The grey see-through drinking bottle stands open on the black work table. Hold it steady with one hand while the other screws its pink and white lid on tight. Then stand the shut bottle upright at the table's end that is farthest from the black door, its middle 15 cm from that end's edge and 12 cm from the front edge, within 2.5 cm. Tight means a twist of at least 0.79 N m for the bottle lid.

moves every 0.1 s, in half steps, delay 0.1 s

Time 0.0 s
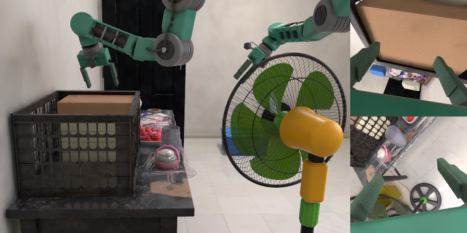C512 R569539622438579504539527588104e623477527 L429544594517590539402512515104e499505523

hold
B500500502
B502500508
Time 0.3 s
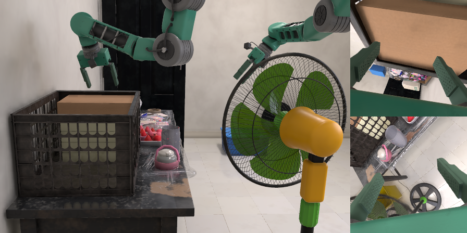C512 R569539622438579503539527588104e623477527 L429544594517590540402512515104e499505523

B503500517
B505500525
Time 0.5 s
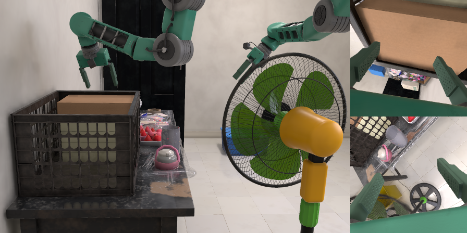C512 R567539623438579502537527589104e622477529 L428544592516590540401512513104e499505522

B507499533
B508499541
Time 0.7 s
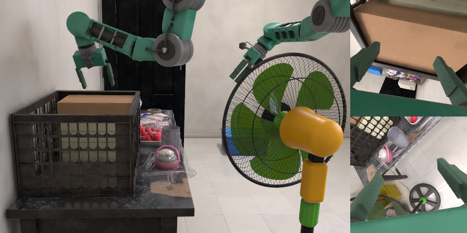C512 R562539624438579499533527591104e622477533 L424544587514590541401512508104e499505521

B510499549
B511500556
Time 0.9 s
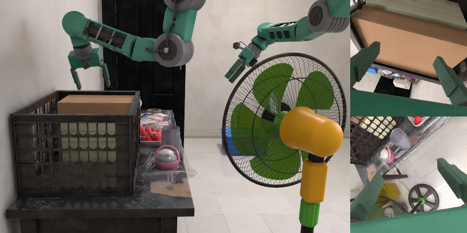C512 R557539625438579496528527592104e622477536 L422544581512590541401512503104e499505519

B512500562
B513500567
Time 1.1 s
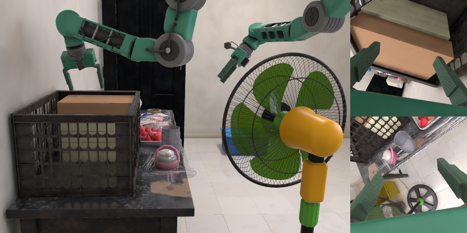C512 R546539627439579489518527595104e619477547 L416544568507590542401512492104e500505515

B514499572
B515499576
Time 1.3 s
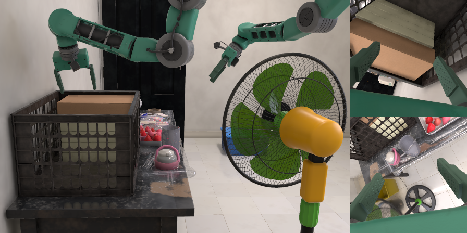C512 R535539627441579483508527596104e617477555 L412544556503590543402512482104e501505511

B516499581
B517500583
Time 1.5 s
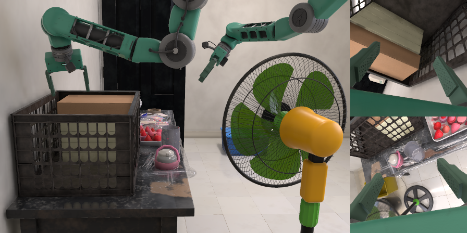C512 R523539627443579476497527596104e613477565 L409544541498590543405512470104e503505507

B517500584
B517500585
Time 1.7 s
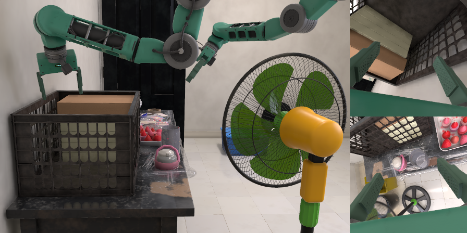C512 R513539625445579471488527596104e610477570 L408544529494590543408512462104e504505505

B517500586
B517500584
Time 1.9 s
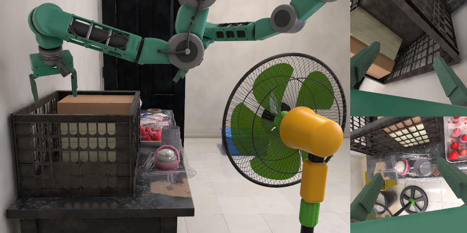C512 R498539620451579463473527592104e600477583 L409544509487590541415512448104e508505500

B516499583
B516499580
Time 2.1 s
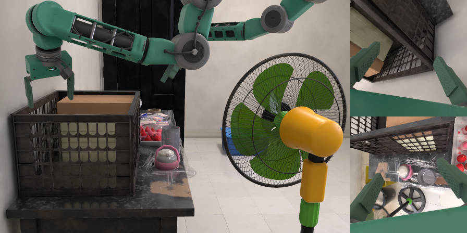C512 R489539617454579458465527590104e596477587 L411544498483590540421512440104e510505498

B515500577
B514500572
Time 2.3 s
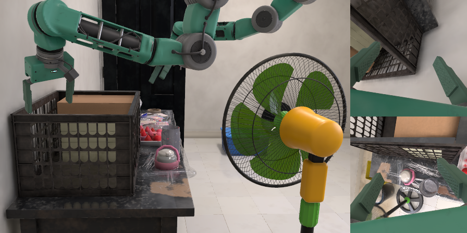C512 R476539609461579452452527583104e584477596 L416544480478590537430512429104e515505494

B513500567
B512499563
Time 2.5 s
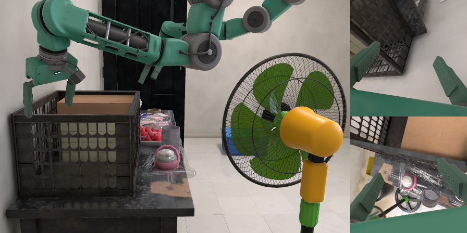C512 R470539604465579449446527580104e580477599 L420543470475590535436512424104e516505493

B511499556
B510499549
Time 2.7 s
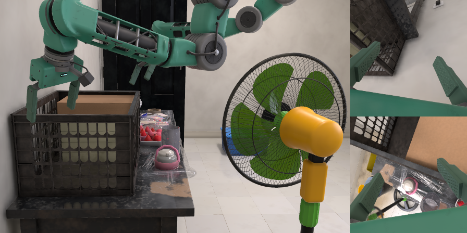C512 R463539598469579446439527574104e573477602 L425543460472590533443512419104e519505491

B509500541
B507500534
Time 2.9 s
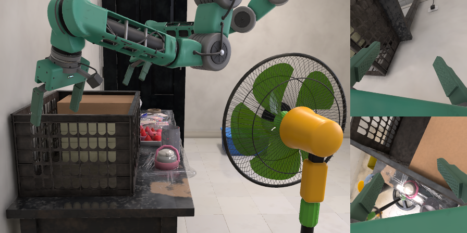C512 R458539593473579444434527570104e567477605 L430544453470590531449512415104e522505490

B505500526
B503499517
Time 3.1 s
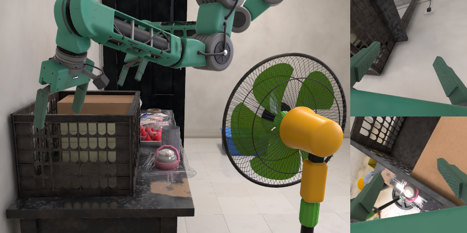C512 R454539588476579443430527566104e561477607 L434544447468590529453512412104e524505489

B501500509
hold
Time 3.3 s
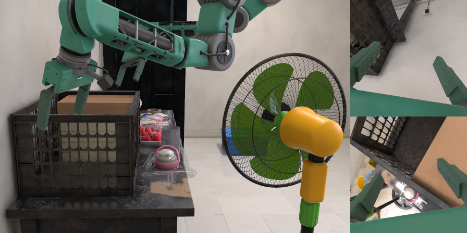C512 R453539587477579443429527565104e560477608 L435544446468590529455512412104e525505489

hold
hold
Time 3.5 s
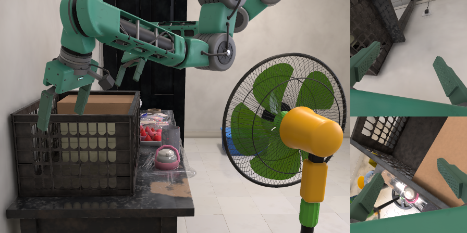C512 R453539587477579443429527565104e560477607 L435544445468590528455512412104e525505489

hold
hold
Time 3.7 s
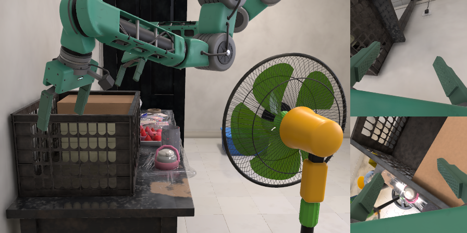C512 R453539587477579443429527565104e560477607 L435544445468590528455512412104e525505489

R506498506496498504500 L509500513500496498500
R517498513493496509500 L520502533500490494500
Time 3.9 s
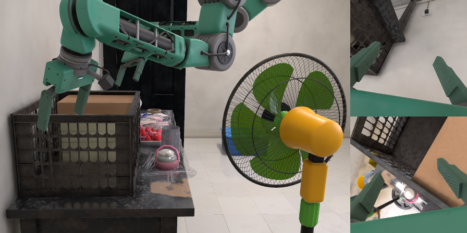C512 R453539587476578442428527565104e561477607 L435543446468590528456512411104e526505490

R534498526485494515500 L540506561499482488500
R544496535479492521500 L556506586499474482500
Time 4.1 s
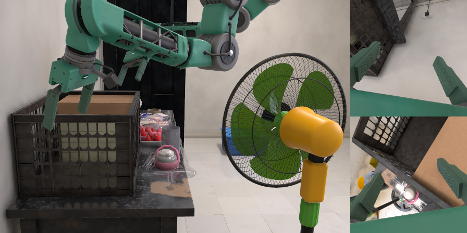C512 R455539588475576440427526563104e562477607 L438544450469591527459513410104e527505491

R555498542476490528500 L569506604499470480500
R559500544476492530500 L572504609501468478500
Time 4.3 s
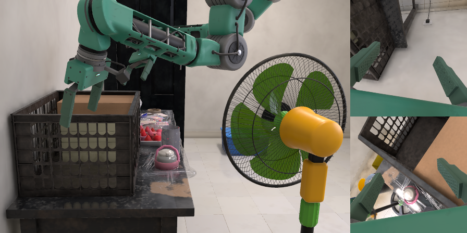C512 R460539592471568433423524558104e566478606 L444544459473593523470515406104e534505497

R561504542476494532500 L571504607501470478500
R561506542478496532500 L574504609501470478500
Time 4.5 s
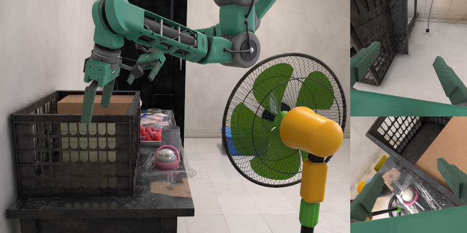C512 R468539598464556425418519554104e571478602 L453545473479596519485516403104e549502503

R561514542480500531500 L576506609501470478500
R561520540482504529500 L576508611502468478500
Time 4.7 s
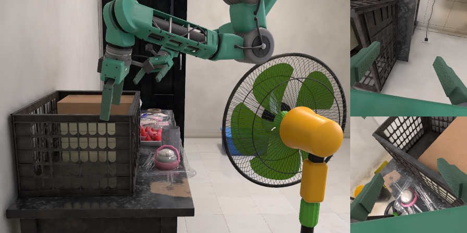C512 R473539601460549422416515552104e572479600 L459545482483597518494517402104e555501504

R558530534486506525500 L574510609502468478500
R554538532488510523500 L574512611502468478500
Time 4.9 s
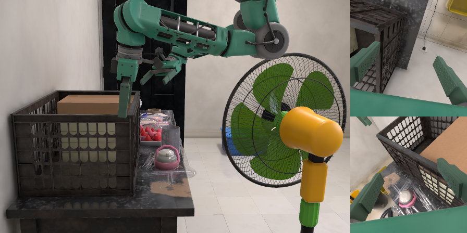C512 R481542606453538420416508554104e572480597 L469546496490598516510517402104e568495499

R550546531489514519500e502552468 L570514612501468478500e531482454
R546554529491516515500 L568520614501466478500e513484401
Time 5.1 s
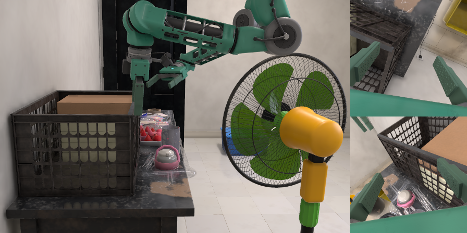C512 R486547610446531421418504557104e572484594 L476548507496599515522516404104e573493490

R542558525495516510500 L564528616499462480500
R542562525495516508500 L558534618497458484500
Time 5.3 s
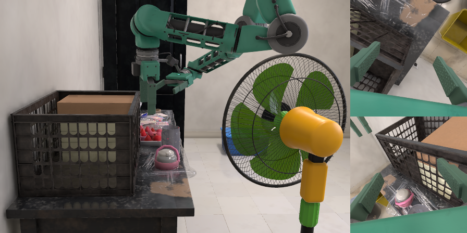C512 R491553612441526424422502562104e571487592 L483550518501599513535512407104e572492479

R540564523494518506500 L548544615497454486500
R538566523494520506500 L538550616495450490500
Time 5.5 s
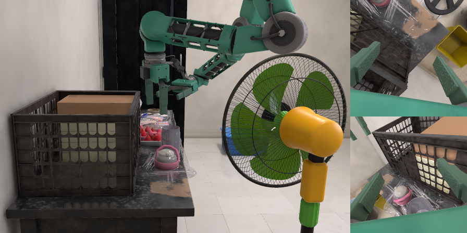C512 R494558614437523426424501565104e570488592 L487553527503599512546509412104e569492474

R538566521496520506500 L530558616493446492500
R538568521496518506500 L522562615492444495500
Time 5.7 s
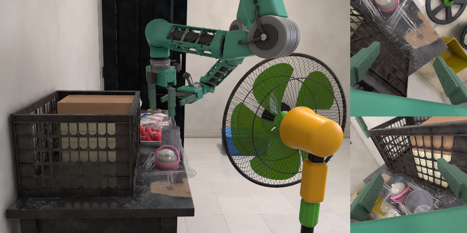C512 R499566617429519432431501572104e566491593 L492560541504600509566505425104e555497467

R538568521498518506500 L514566613492442497500
R536568524498520504500 L508568614492440499500
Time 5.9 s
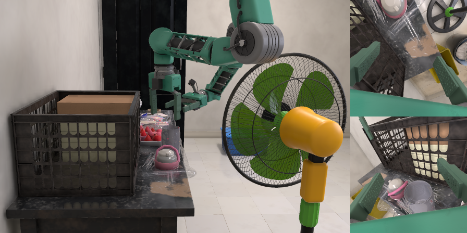C512 R502571619426517435434500575104e565492594 L493565550503600507576502435104e550499469

R536564522496520502500 L501566610492440501500
R533560518496518502500 L497562600492442503500
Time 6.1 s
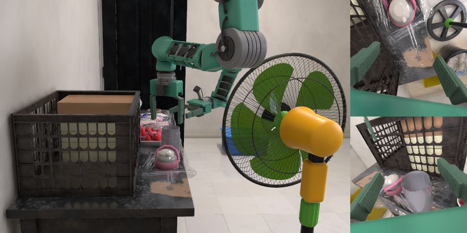C512 R505578621421515441440500580104e563495598 L494572561502600504588500453104e542502474

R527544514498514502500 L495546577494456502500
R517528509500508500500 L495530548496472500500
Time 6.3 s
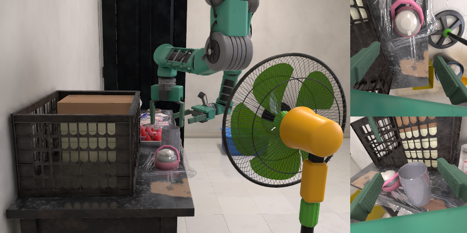C512 R509584623417513446445500584104e562498603 L494578570500600501596500471104e535504483

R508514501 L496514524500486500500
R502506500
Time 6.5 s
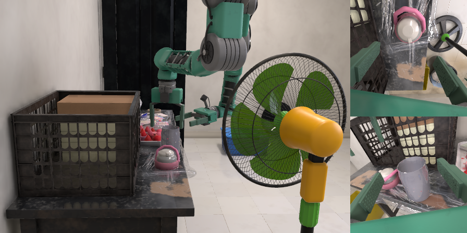C512 R510586624416513448447500585104e561499605 L493581574500600499598500479104e532505488

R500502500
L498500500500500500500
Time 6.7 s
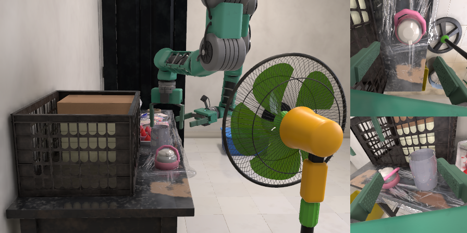C512 R510587623416513448447500585104e561499606 L493581575500600500598500480104e532505489

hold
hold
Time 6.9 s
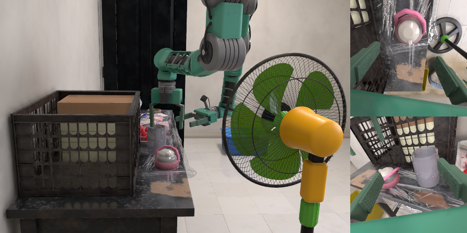C512 R510587624416513447447500585104e561499606 L493581575500600500598500480104e532505489

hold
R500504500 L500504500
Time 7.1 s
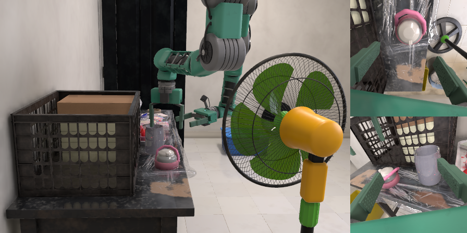C512 R510587624416513447447500585104e561499606 L493581575500600500598500480104e532505489

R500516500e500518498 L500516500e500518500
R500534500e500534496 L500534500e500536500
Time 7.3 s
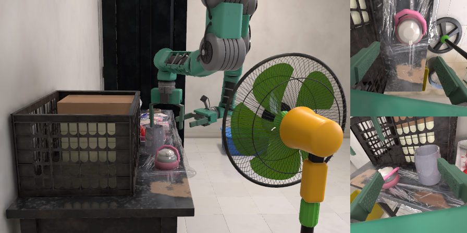C512 R510587624416513447447500585104e561499606 L493581575500600500598500480104e532505489

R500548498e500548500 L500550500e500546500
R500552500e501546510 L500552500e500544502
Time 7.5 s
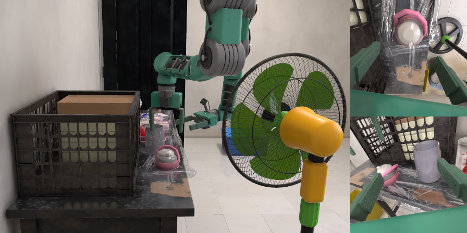C512 R510592624416513447447500585104e561502606 L493586575500600500598500480104e532509489

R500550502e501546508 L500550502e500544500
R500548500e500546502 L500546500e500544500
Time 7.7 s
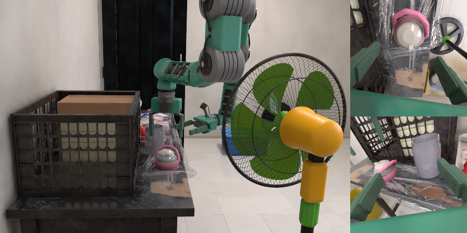C512 R510597624416513447447500585104e561507607 L493591575500600500598500480104e532513490

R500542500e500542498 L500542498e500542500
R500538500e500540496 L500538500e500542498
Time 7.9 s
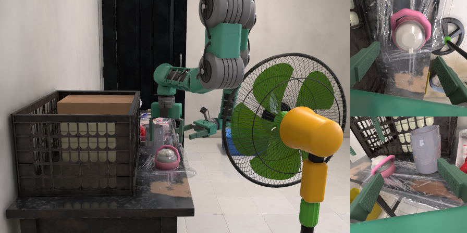C512 R510602623416513447447500585104e561512607 L493596575500600500598500480104e532518490

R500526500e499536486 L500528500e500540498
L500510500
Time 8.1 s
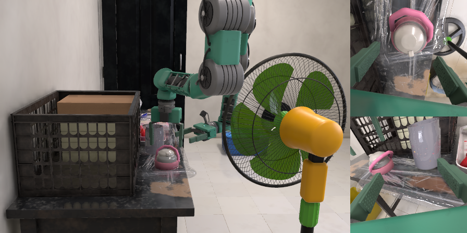C512 R510606624416513447447500585104e561516607 L493600575500600500598500480104e532522490

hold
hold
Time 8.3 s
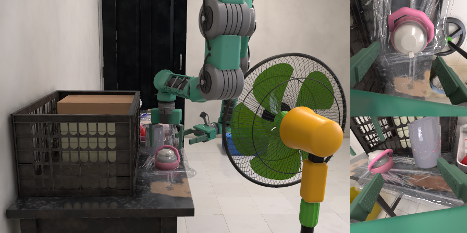C512 R510606623416513447447500585104e561519605 L493600575500600500598500480104e532525489

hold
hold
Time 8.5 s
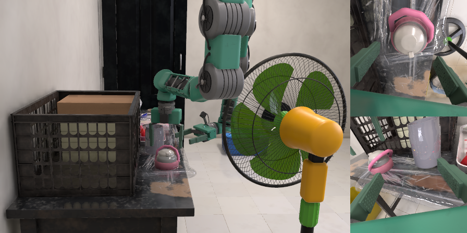C512 R510606624416513447447500585104e561519605 L493600575500600500598500480104e532525489

R490500499500506502500 L502512504500502500500
R478500499498512502500 L502524506500504500500
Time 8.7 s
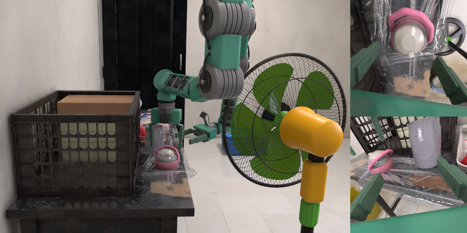C512 R510606624416513448447500585104e561519605 L493600575500600500598500480104e532525489

R456496495498522504500 L500544506500504500500
R437494494498530506500 L500558504500504500500
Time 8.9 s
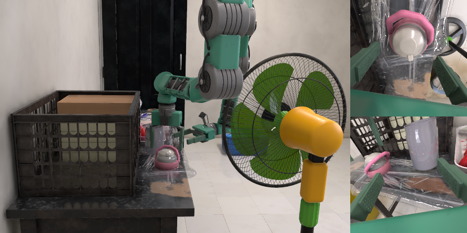C512 R506606624412512454454500589104e561518602 L493605576500600500598500478104e531525491

R427494493497536508500 L500562502
R427494495497536508500 L500554500
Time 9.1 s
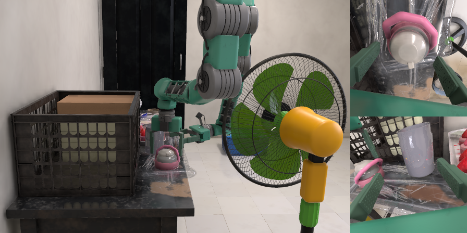C512 R500605623408510462462499592104e562518599 L493610576500600500597500477104e531525492

R429496493497530508500 L500546500
R429500491498522506500 L500540498
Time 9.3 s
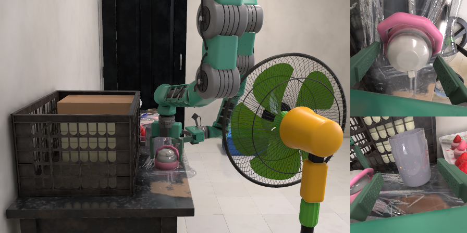C512 R491605622403506475475500597104e565518594 L493616576500600500597500477104e530525494

R433504489 L500528500
R437506488500504500500 L498518502
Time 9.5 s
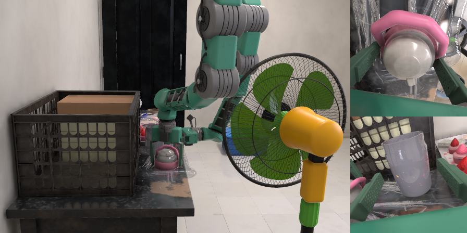C512 R485605621402505479479500598104e567518595 L493619576500600500597500477104e530525494

R445504490
R457502491
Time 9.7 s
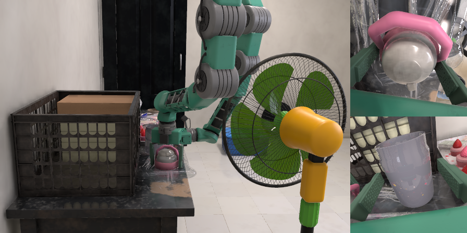C512 R479605620402505480480500598104e569519597 L493621576500600500597500477104e529525495

R472502494
R484500497
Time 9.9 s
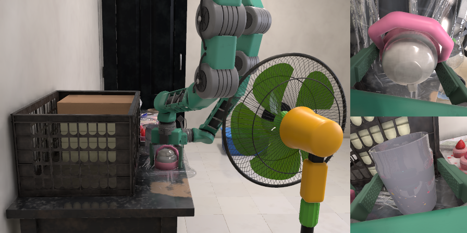C512 R475606619402505480480500598104e569519600 L493621576500600500597500477104e529525495

R492500499
hold
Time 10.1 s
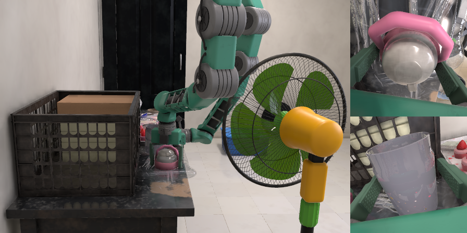C512 R474606619402505480480500598104e568520600 L493621576500600500597500477104e529525495

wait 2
R500500500500500500460 L500500500500500500460
R500500500500500500460 L500500500500500500460
R500500500500500500460 L500500500500500500460
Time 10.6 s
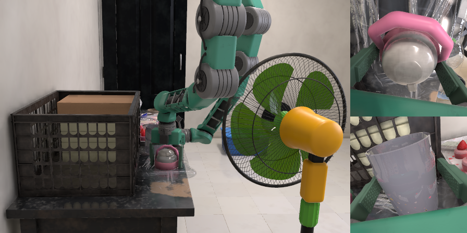C512 R474606619402505480480500598104e568520601 L493621576500600500597500477104e529525495

hold
L500500500500500500460
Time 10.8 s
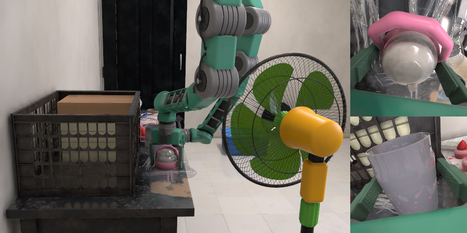C512 R473606619402505480480500598104e568520601 L493621576500600500597500477101e529525495

R500500500500500500460 L500500500500500500490
R500500500500500500460 L500500500500500500490
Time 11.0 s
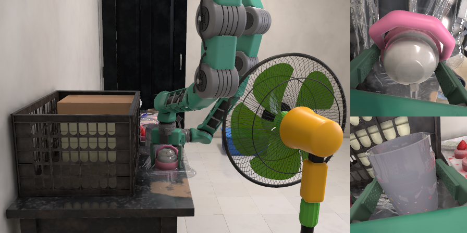C512 R474606619402505480480500598087e568520601 L493621576500600500597500477097e529525495

R500500500500500500460 L500500500500500500490
R500500500500500500490
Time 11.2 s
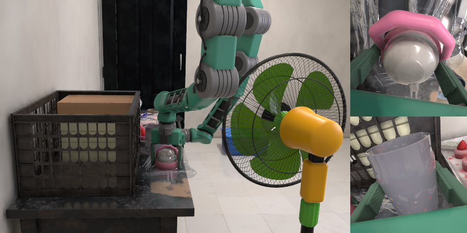C512 R473606619402505480480500598081e568520601 L493621576500600500597500477096e529525495

R500500500500500500490
R500500500500500500490 L500494500
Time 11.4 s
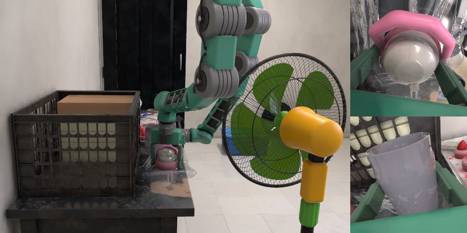C512 R473606619402505480480500598080e568520601 L493621576500600500597500477096e529525495

L500484500
L500462502500498500500
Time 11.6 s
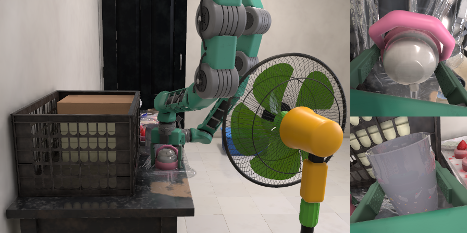C512 R473606619402505480480500598080e568520601 L493621576500600500597500477096e529525495

L500438504500492500500
R502498500 L501414510500482500500
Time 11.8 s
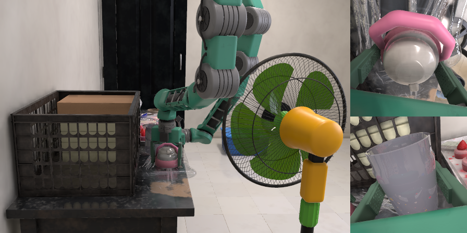C512 R473606619402505480480500598080e568520601 L493617576500600500597500477096e530525494

R502492500 L503400516498468500500
R512488497 L504394526498460500500
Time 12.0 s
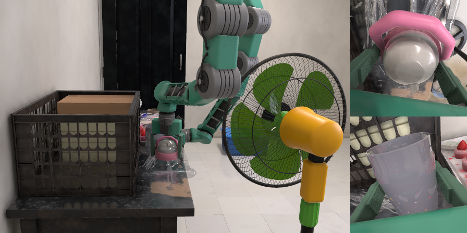C512 R474606619402505480480500598080e569519600 L493609577500600500599500483097e531525492

R526490496 L502396534498454500500
R542494493 L501412548500452500500
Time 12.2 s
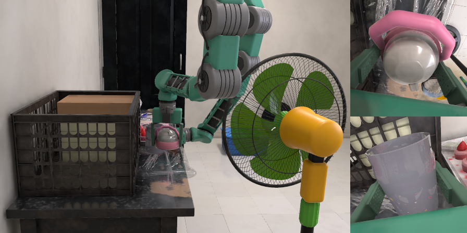C512 R474604619402505480480500598080e570519599 L494598579500600500600500497097e531525492

R549496491 L503438570500452500500
R547500491 L502466592500452498500
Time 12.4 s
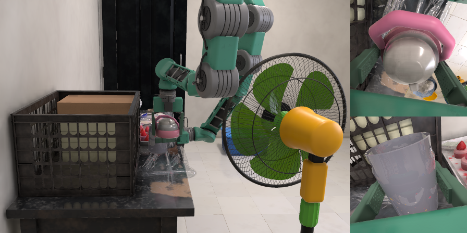C512 R480604618402505480480500598080e572518594 L494587585500600500598500518097e528524499

R538506493 L501486608500452498500
R524508496 L499496610500454500500
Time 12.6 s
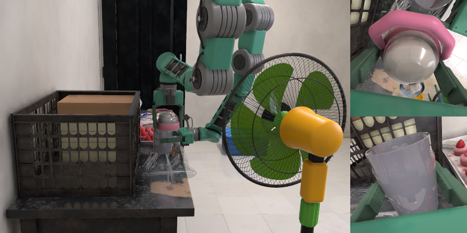C512 R485604617402505480480500598080e571517592 L494584595500600499594500535096e525523509

R510508499 L501502600500456500500
R504508500 L501504576502464500500
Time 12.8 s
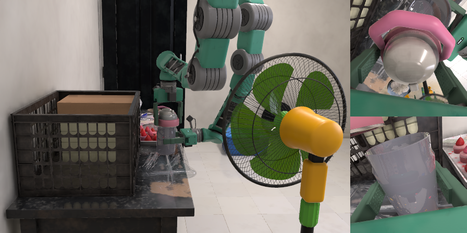C512 R487605616402505480480500598080e570518592 L494584607500600499587500550096e522520519

L499506548502474500500
L499506522502486500500
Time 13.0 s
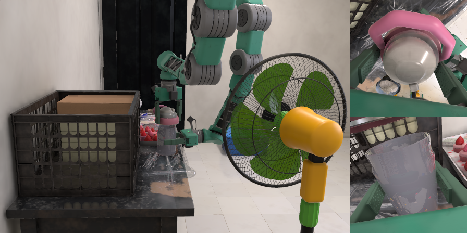C512 R487606616402505480480500598080e570518592 L495584614500600499580500560096e521518524

R500500498
hold
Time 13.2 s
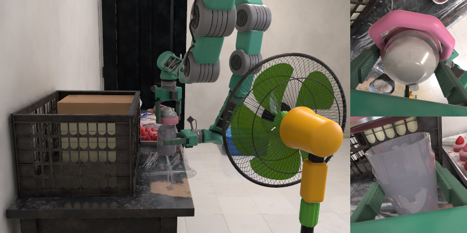C512 R487606616402505480480500598080e570518592 L494585616500600500578500563096e521518525

L500500500
hold
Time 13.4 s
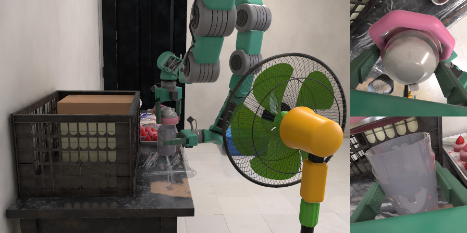C512 R487606616402505480480500598080e570518592 L495585615500600500578500563096e521518525

L500502500
L500512500
L500522500500498500500
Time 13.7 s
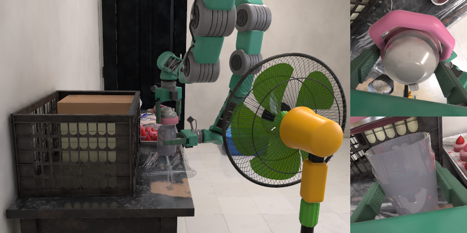C512 R487606616402505480480500598080e570518592 L494585616500600500578500563096e521518525

L500524500
L498522502
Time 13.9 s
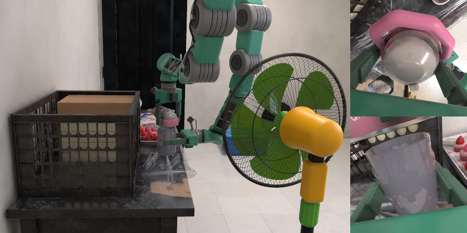C512 R487606616402505480480500598080e570518592 L495588615501600500577500564096e521518525

L500518502
L500514500
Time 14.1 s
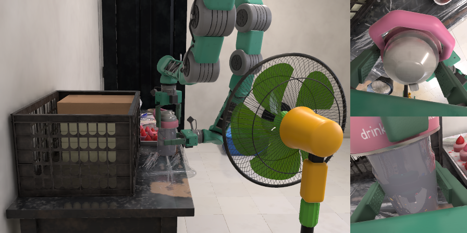C512 R487606616402505480480500598080e570518592 L494590616500600500577500564096e521518526

L502512498
hold
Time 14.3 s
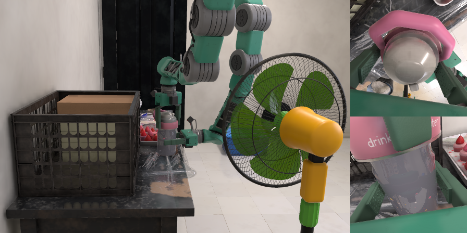C512 R487606616402505480480500598080e570518592 L494590616500600499577501564096e521517526

hold
L502500498
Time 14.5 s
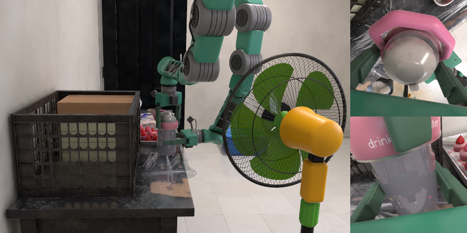C512 R487606616402505480480500598080e570518592 L494590616499600499577501564096e521517526

L502492498
L500492498
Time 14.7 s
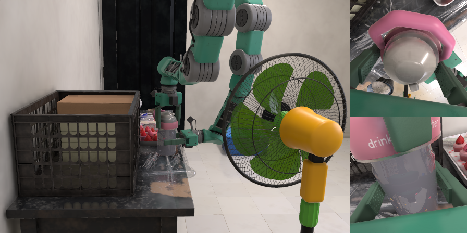C512 R487606616402505480480500598080e570518592 L494590616500600500577500564096e521518525

L498496498
L498508498
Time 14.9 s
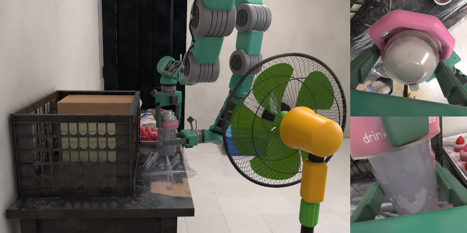C512 R487606616402505480480500598080e570518592 L494590616501600500577500564096e521518525

L498516500
L500512500
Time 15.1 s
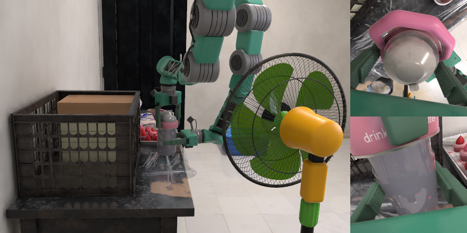C512 R487606616402505480480500598080e570518592 L494591615501600500577500564096e521518525

L500504500
hold
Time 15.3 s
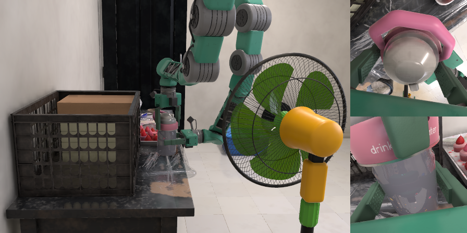C512 R487606616402505480480500598080e570518592 L494592615501600500577500564096e521518525

hold
hold
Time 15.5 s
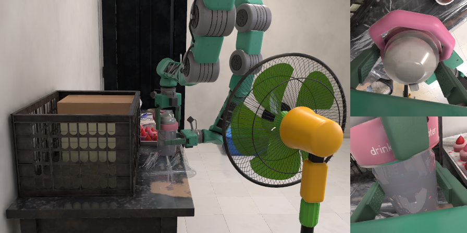C512 R487606616402505480480500598080e570518592 L494592615500600500577500564096e521518525

L500506500
L500512500500502500500
L500514500500510500500
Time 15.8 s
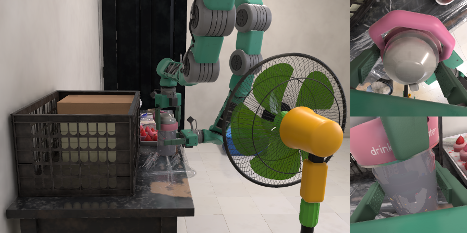C512 R487606616402505480480500598080e570518592 L494593615500600500577500564096e521518525

L498512500500524500500
R500500500500496500500 L496508498500556500500
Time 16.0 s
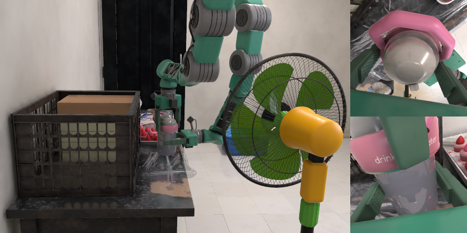C512 R487606616402505480480500598080e570518592 L494594615500600500579500562096e521518526

R500500498500492500500 L494506496500588502500
R500500498500492500500 L494506498500608502500
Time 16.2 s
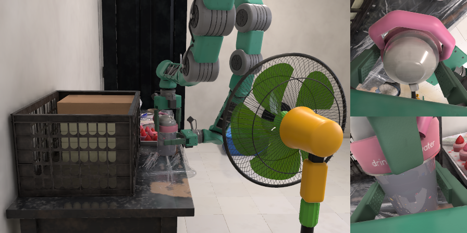C512 R487606616402505479479500598080e569518593 L494594615501600500592500540096e520518526

R500500498500492500500 L492506499500614500500
R500500498500492500500 L492506501500618500500
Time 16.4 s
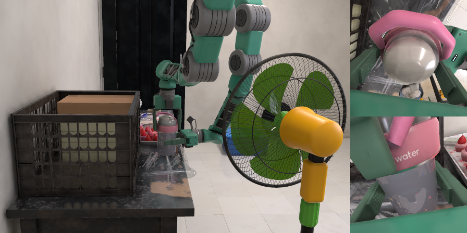C512 R487606616403505477477500597080e569518593 L493594615500600500599500513096e520517526

R500500498500490500500 L492506501500618502500
R500500496500492500500 L494506502500616502500
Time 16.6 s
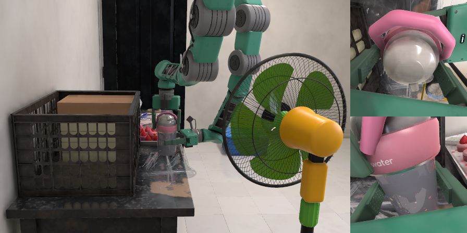C512 R487606616403505475475500597080e568518594 L492594616501600500596499472096e520517526

R500500496500492500500 L496506502500616502500
R500500498500492500500 L498506504500618502500
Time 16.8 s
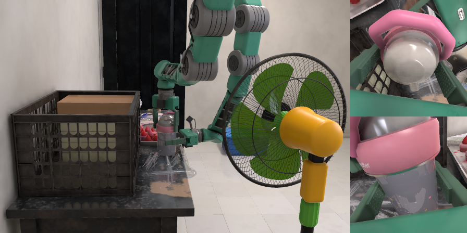C512 R487606616404505472472500596080e568519595 L491594616500600500570500429096e519517527

R500500498500490500500 L498506506500618502500
R500500500500492500500 L500506506500618500500
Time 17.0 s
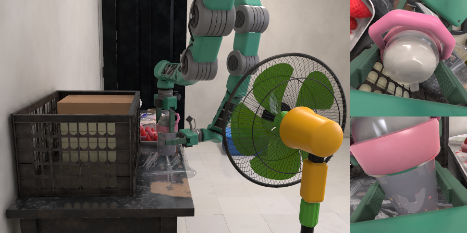C512 R487606615405505470470500595080e567519595 L491594617500600500545500411096e519516528

R500500500500492500500 L502506506502618500500
R500500500500492500500 L504506506502616500500
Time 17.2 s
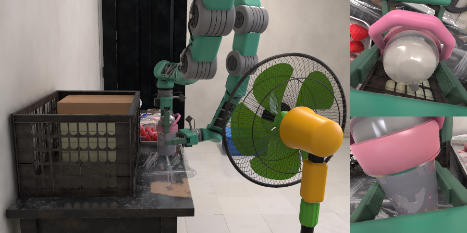C512 R487606615406505467467500594080e567519596 L491594617500600500506500400096e519516529

R500500500500492500500 L504506506500618500500
R502500500500492500500 L506506504502616500500
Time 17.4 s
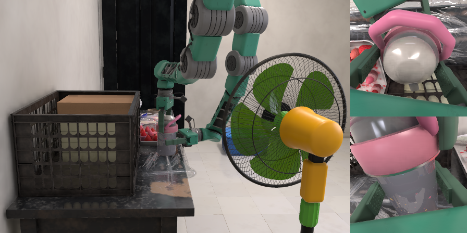C512 R487606615407505464464500593080e566519598 L491594618500600500456500410096e519515530

R502500500500492500500 L508506501502618500500
R502500498500492500500 L508506499500616500500
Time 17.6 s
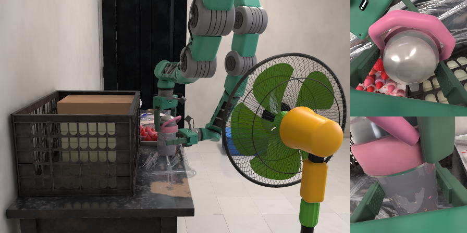C512 R487606615408505462462500592080e566519599 L491594619500600500424500435096e519515530

R502500498498492500500 L510506499500618500500
R502500498500490500500 L510506497500618500500
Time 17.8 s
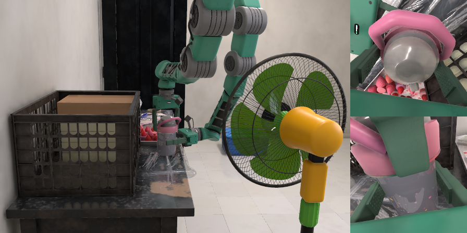C512 R487606615409505460460500591080e565520600 L492595619500600500404500471096e519515530

R502500498500490500500 L510506495500618498500
R502500500500492500500 L508506495500618498500e503508492
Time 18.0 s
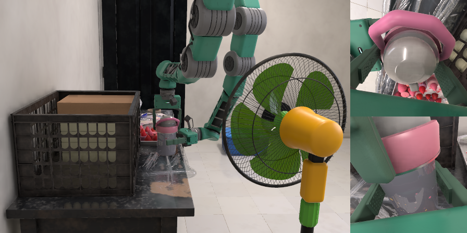C512 R487606615410505457457500590080e564520601 L493595619499600500401499511096e520515530

R502500498500492500500e493500515 L508506493500618500500e503510492
R502500498500492500500 L507506491500618500500e503508492
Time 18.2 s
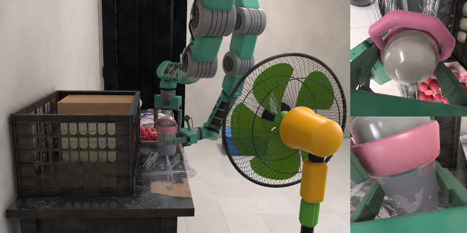C512 R487606615411505455455500589080e564520602 L494595619500600500413500550096e520516529

R502500498500492500500 L505506490500618500500e503504492
R502500498500492500500 L503506490500616500500e501504492
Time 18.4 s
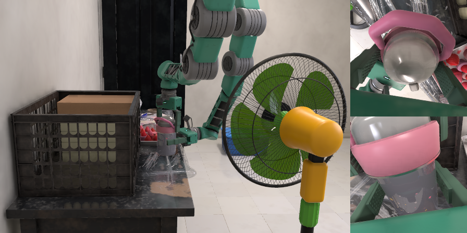C512 R487606615412505452452500588080e563520604 L495595619500600500441499581096e520516528

R502500496500492500500 L501506490500612500500e501502492
R502500498500492500500 L501506490498598500500e502502494
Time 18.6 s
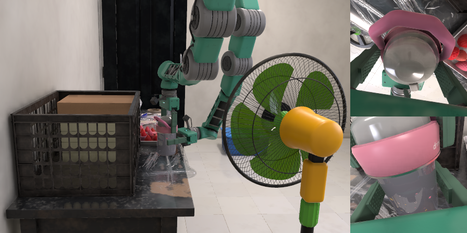C512 R487606615413505451451500587080e563520604 L495595618500600501468499595096e520516528

L499506492498580500500e500502496
R502500498 L500506494500564500500e500502498
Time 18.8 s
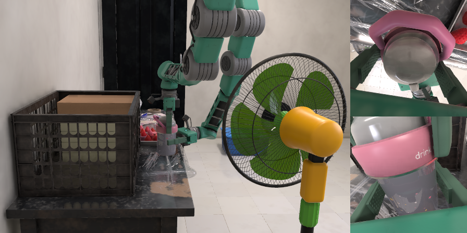C512 R488606614414505448448500586080e562520606 L495595617500600500510500600096e521517527

L500506494500552500500
L500506496498540500500
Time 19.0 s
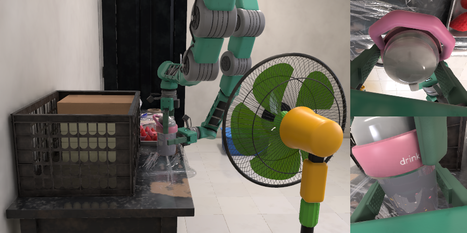C512 R487606614414505449449500586080e562520605 L495595617500600501525499597096e520517527

L500506496498532500500
L502506496500522500500
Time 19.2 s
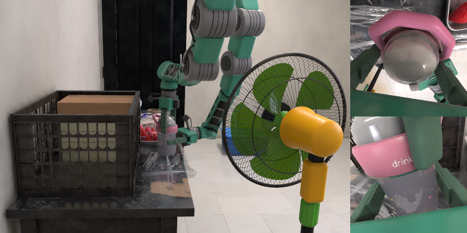C512 R487606615413505450450500587080e563520605 L495595617500600500536500593096e521517526

L502506496
hold
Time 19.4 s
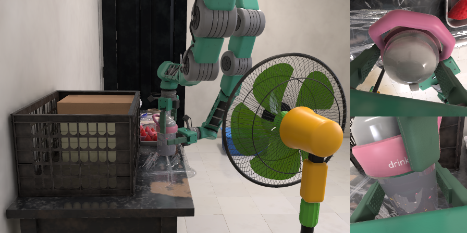C512 R487606615413505451451500587080e563520604 L494595616500600501542499591096e521517526

hold
R502500496500492500524
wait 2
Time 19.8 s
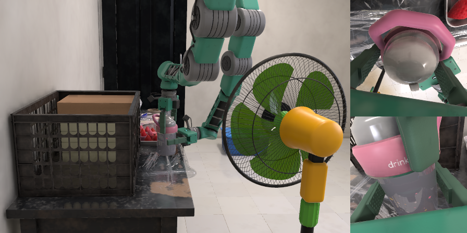C512 R487606615413505451451500587080e563520605 L494595616500600501542499591096e521517526

hold
hold
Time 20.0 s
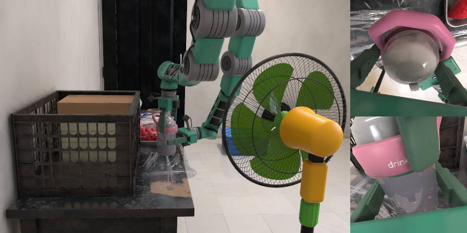C512 R488606614413505450450500587084e563520605 L494595616499600501543500590096e521517526

hold
hold
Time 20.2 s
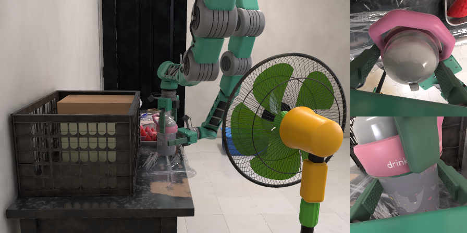C512 R488606614414505449449500586099e562520605 L494595616499600501545499589096e521517526

hold
R511500507500498500495
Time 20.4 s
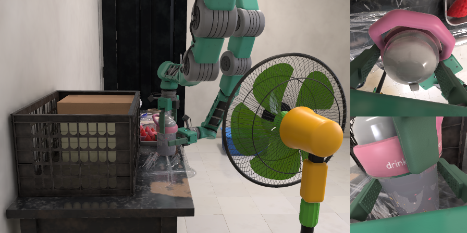C512 R488606614415505448448500585104e562520606 L494595616499600501545499589096e521517526

R527498516
R548496531
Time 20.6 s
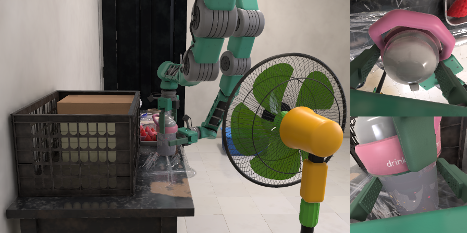C512 R489606615415505448447500585104e562520606 L494595616500600501545499589096e521517526

R569494541502500498510
R577488549505500492500 L502502496
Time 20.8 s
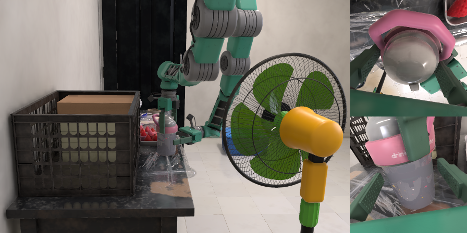C512 R497605620415506448448500585102e562519607 L494595616500600501545499589096e521517526

R575484547511500481500 L504496494
R563482538514500477500 L503488482498498498500
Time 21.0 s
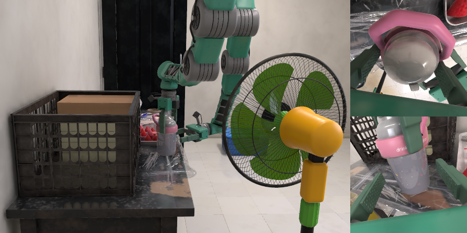C512 R503604624415510448448500585099e562519606 L494595616500600501545499589096e521517526

R548484529513500479500 L502480468498492500500
R529488518509500485500 L500480444500486500500
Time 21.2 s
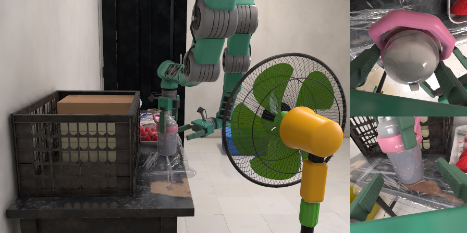C512 R510602628416521449448500586104e561515599 L495593613500600500543500590096e521518523

R513494509 L504488414500482500500
L505494391500478500500
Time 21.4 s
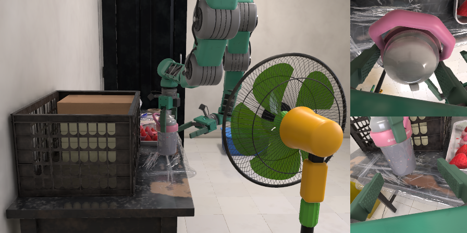C512 R512601629417525450448500586104e561515598 L495592608500600500539500592096e522519519

L506498383500476500500
R500500500 L504500385498476500500
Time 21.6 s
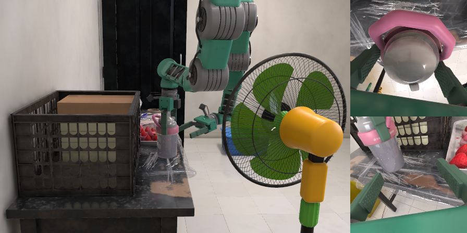C512 R512601629417525450448500585104e561515598 L496591593500600501529499596096e527523503

L504502383498476500500
L504500385498476500500
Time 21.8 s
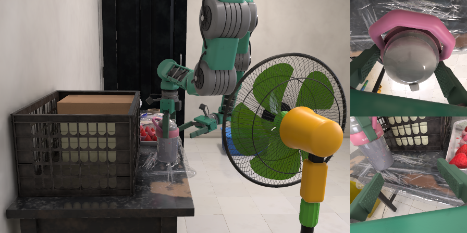C512 R512601629417525450448500585104e561515598 L496591584500600500523500597096e528524498

L506500383500476500500
L506500383500476500500
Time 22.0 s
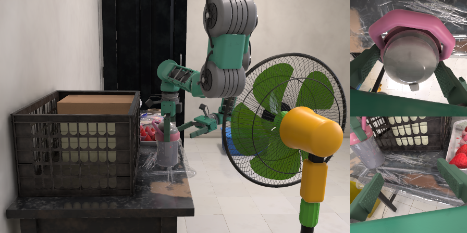C512 R512601629417525450448500585104e561515598 L496591572500600500515500599096e533523487

L506502383498476500500
L504502383498476500500
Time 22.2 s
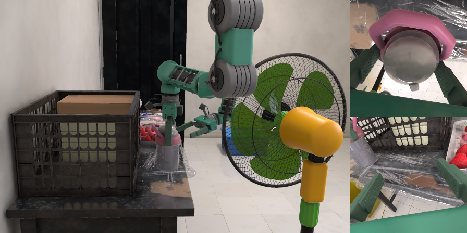C512 R512601629417525450448500585104e561515598 L497591560500600501506499600096e538521477

L504500385498476500500
L505502393498480500500
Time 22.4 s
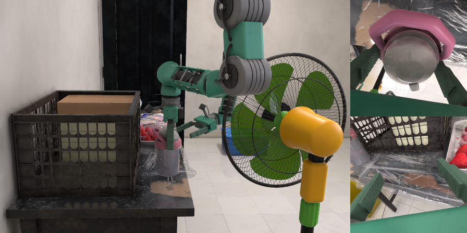C512 R512601629417525450448500585104e561515598 L498591548500600501497499600096e544518469

L504508410500484500500
L503514432500490500500
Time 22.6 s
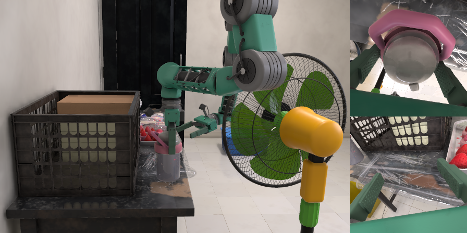C512 R512601629417525450448500585104e561515598 L498592537501600500491500600096e552515463

L503518458
L501516480498498502500
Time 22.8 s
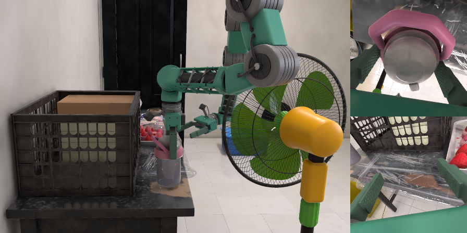C512 R512601629417525450448500585104e561515598 L498594530501600501487499599096e559511460

L499512492
hold
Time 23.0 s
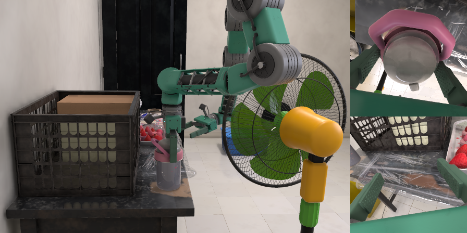C512 R512601629417525450448500585104e561515598 L498595529500600500487500599096e560511460

L500504498
hold
hold
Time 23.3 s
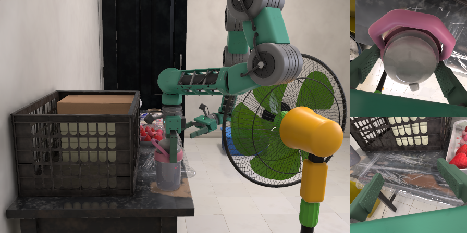C512 R512601629417525450448500585104e561515598 L498595529500600500487500599096e560510460

L500504498500500500510
hold
hold
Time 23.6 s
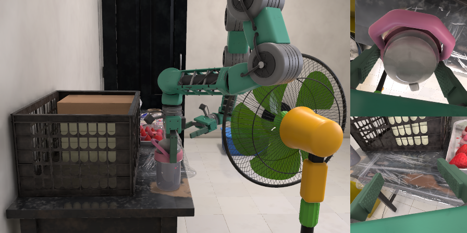C512 R512601629417525450448500585104e561515598 L498595529500600501487499599096e560510460

hold
hold
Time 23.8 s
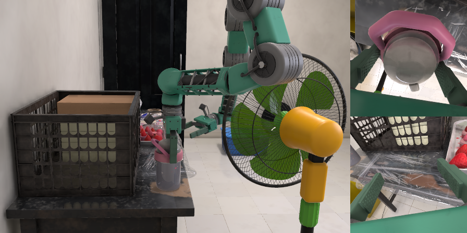C512 R511601629417525450448500585104e561515598 L498595529500600500487500599104e560510460

hold
L500490500500500500492
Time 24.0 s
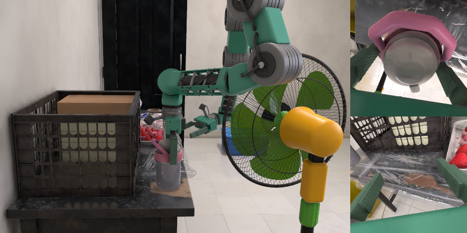C512 R512601629417525450448500585104e561515598 L498595529500600500487500599104e560510460

L500472500
L500446500
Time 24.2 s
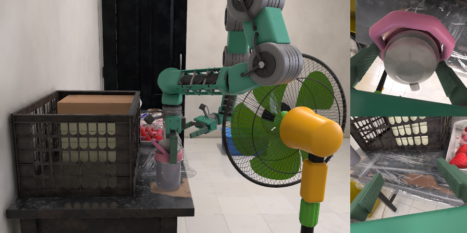C512 R512601629417525450448500585104e561515598 L498594529500600500487499599104e560510460

L500422500500500500510
L497410512504500502500
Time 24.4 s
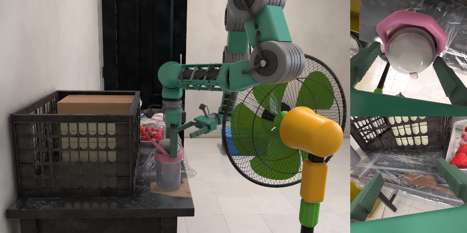C512 R512601629417525450448500585104e561515598 L498585529500600501487499599097e561509459

L494416532515500509500
L492426559527500518500
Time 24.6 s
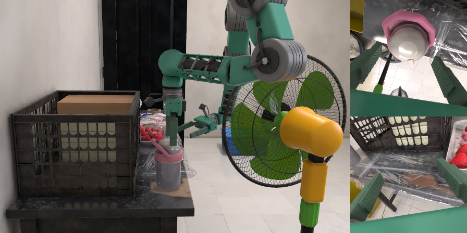C512 R512601629417525450448500585104e561515598 L498578531498600503487497599096e561508458

L490436583540502525500
L488446585542500525500
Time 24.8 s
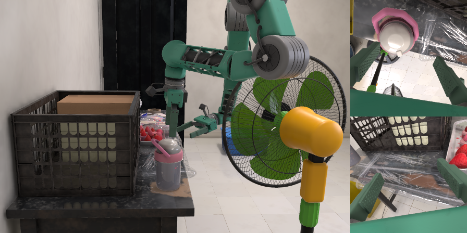C512 R512601629417525450448500585104e561515598 L497570540488598518488481597104e561505452

L491458571535500520500
L495474544523500512500
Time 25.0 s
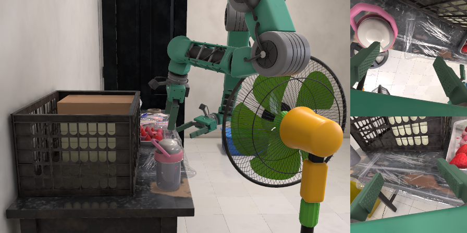C512 R511601629417525450448500585104e561515598 L496566546482594528490470595104e560504450

L497488520
L498498506504500502500
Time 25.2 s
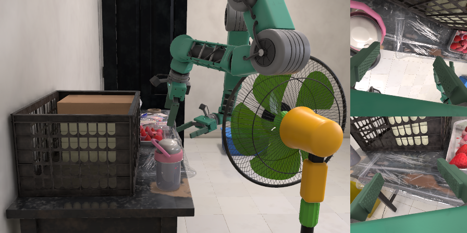C512 R512601629417525450448500585104e561515598 L495563550479592534491464593104e558503448

hold
hold
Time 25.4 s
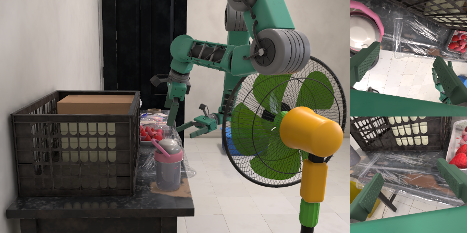C512 R512601629417525450448500585104e561515598 L495563550479591535491463592104e558503447

hold
hold
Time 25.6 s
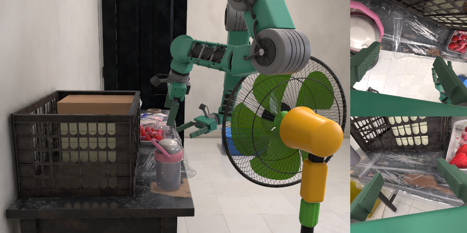C512 R512601629417525450448500585104e561515598 L495563550479591535491463592104e559503447

hold
hold
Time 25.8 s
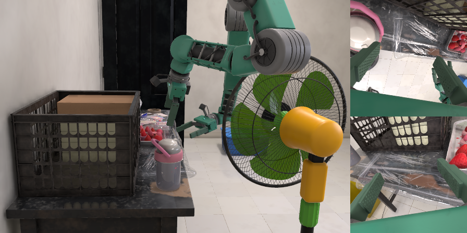C512 R512601629417525450448500585104e561515598 L495563550479591535491463592104e559503447

hold
hold
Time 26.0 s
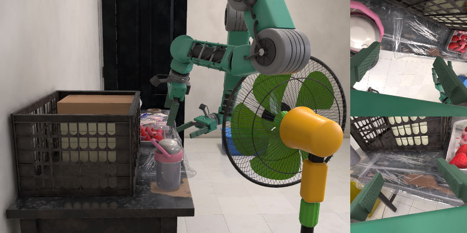C512 R512601629417525450448500585104e561515598 L495563550479591535491463592104e559503447

hold
hold
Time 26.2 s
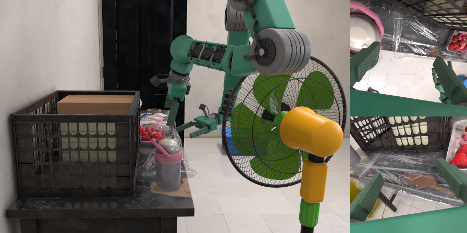C512 R512601629417525450448500585104e561515598 L495563550479591535491463592104e559503447

done
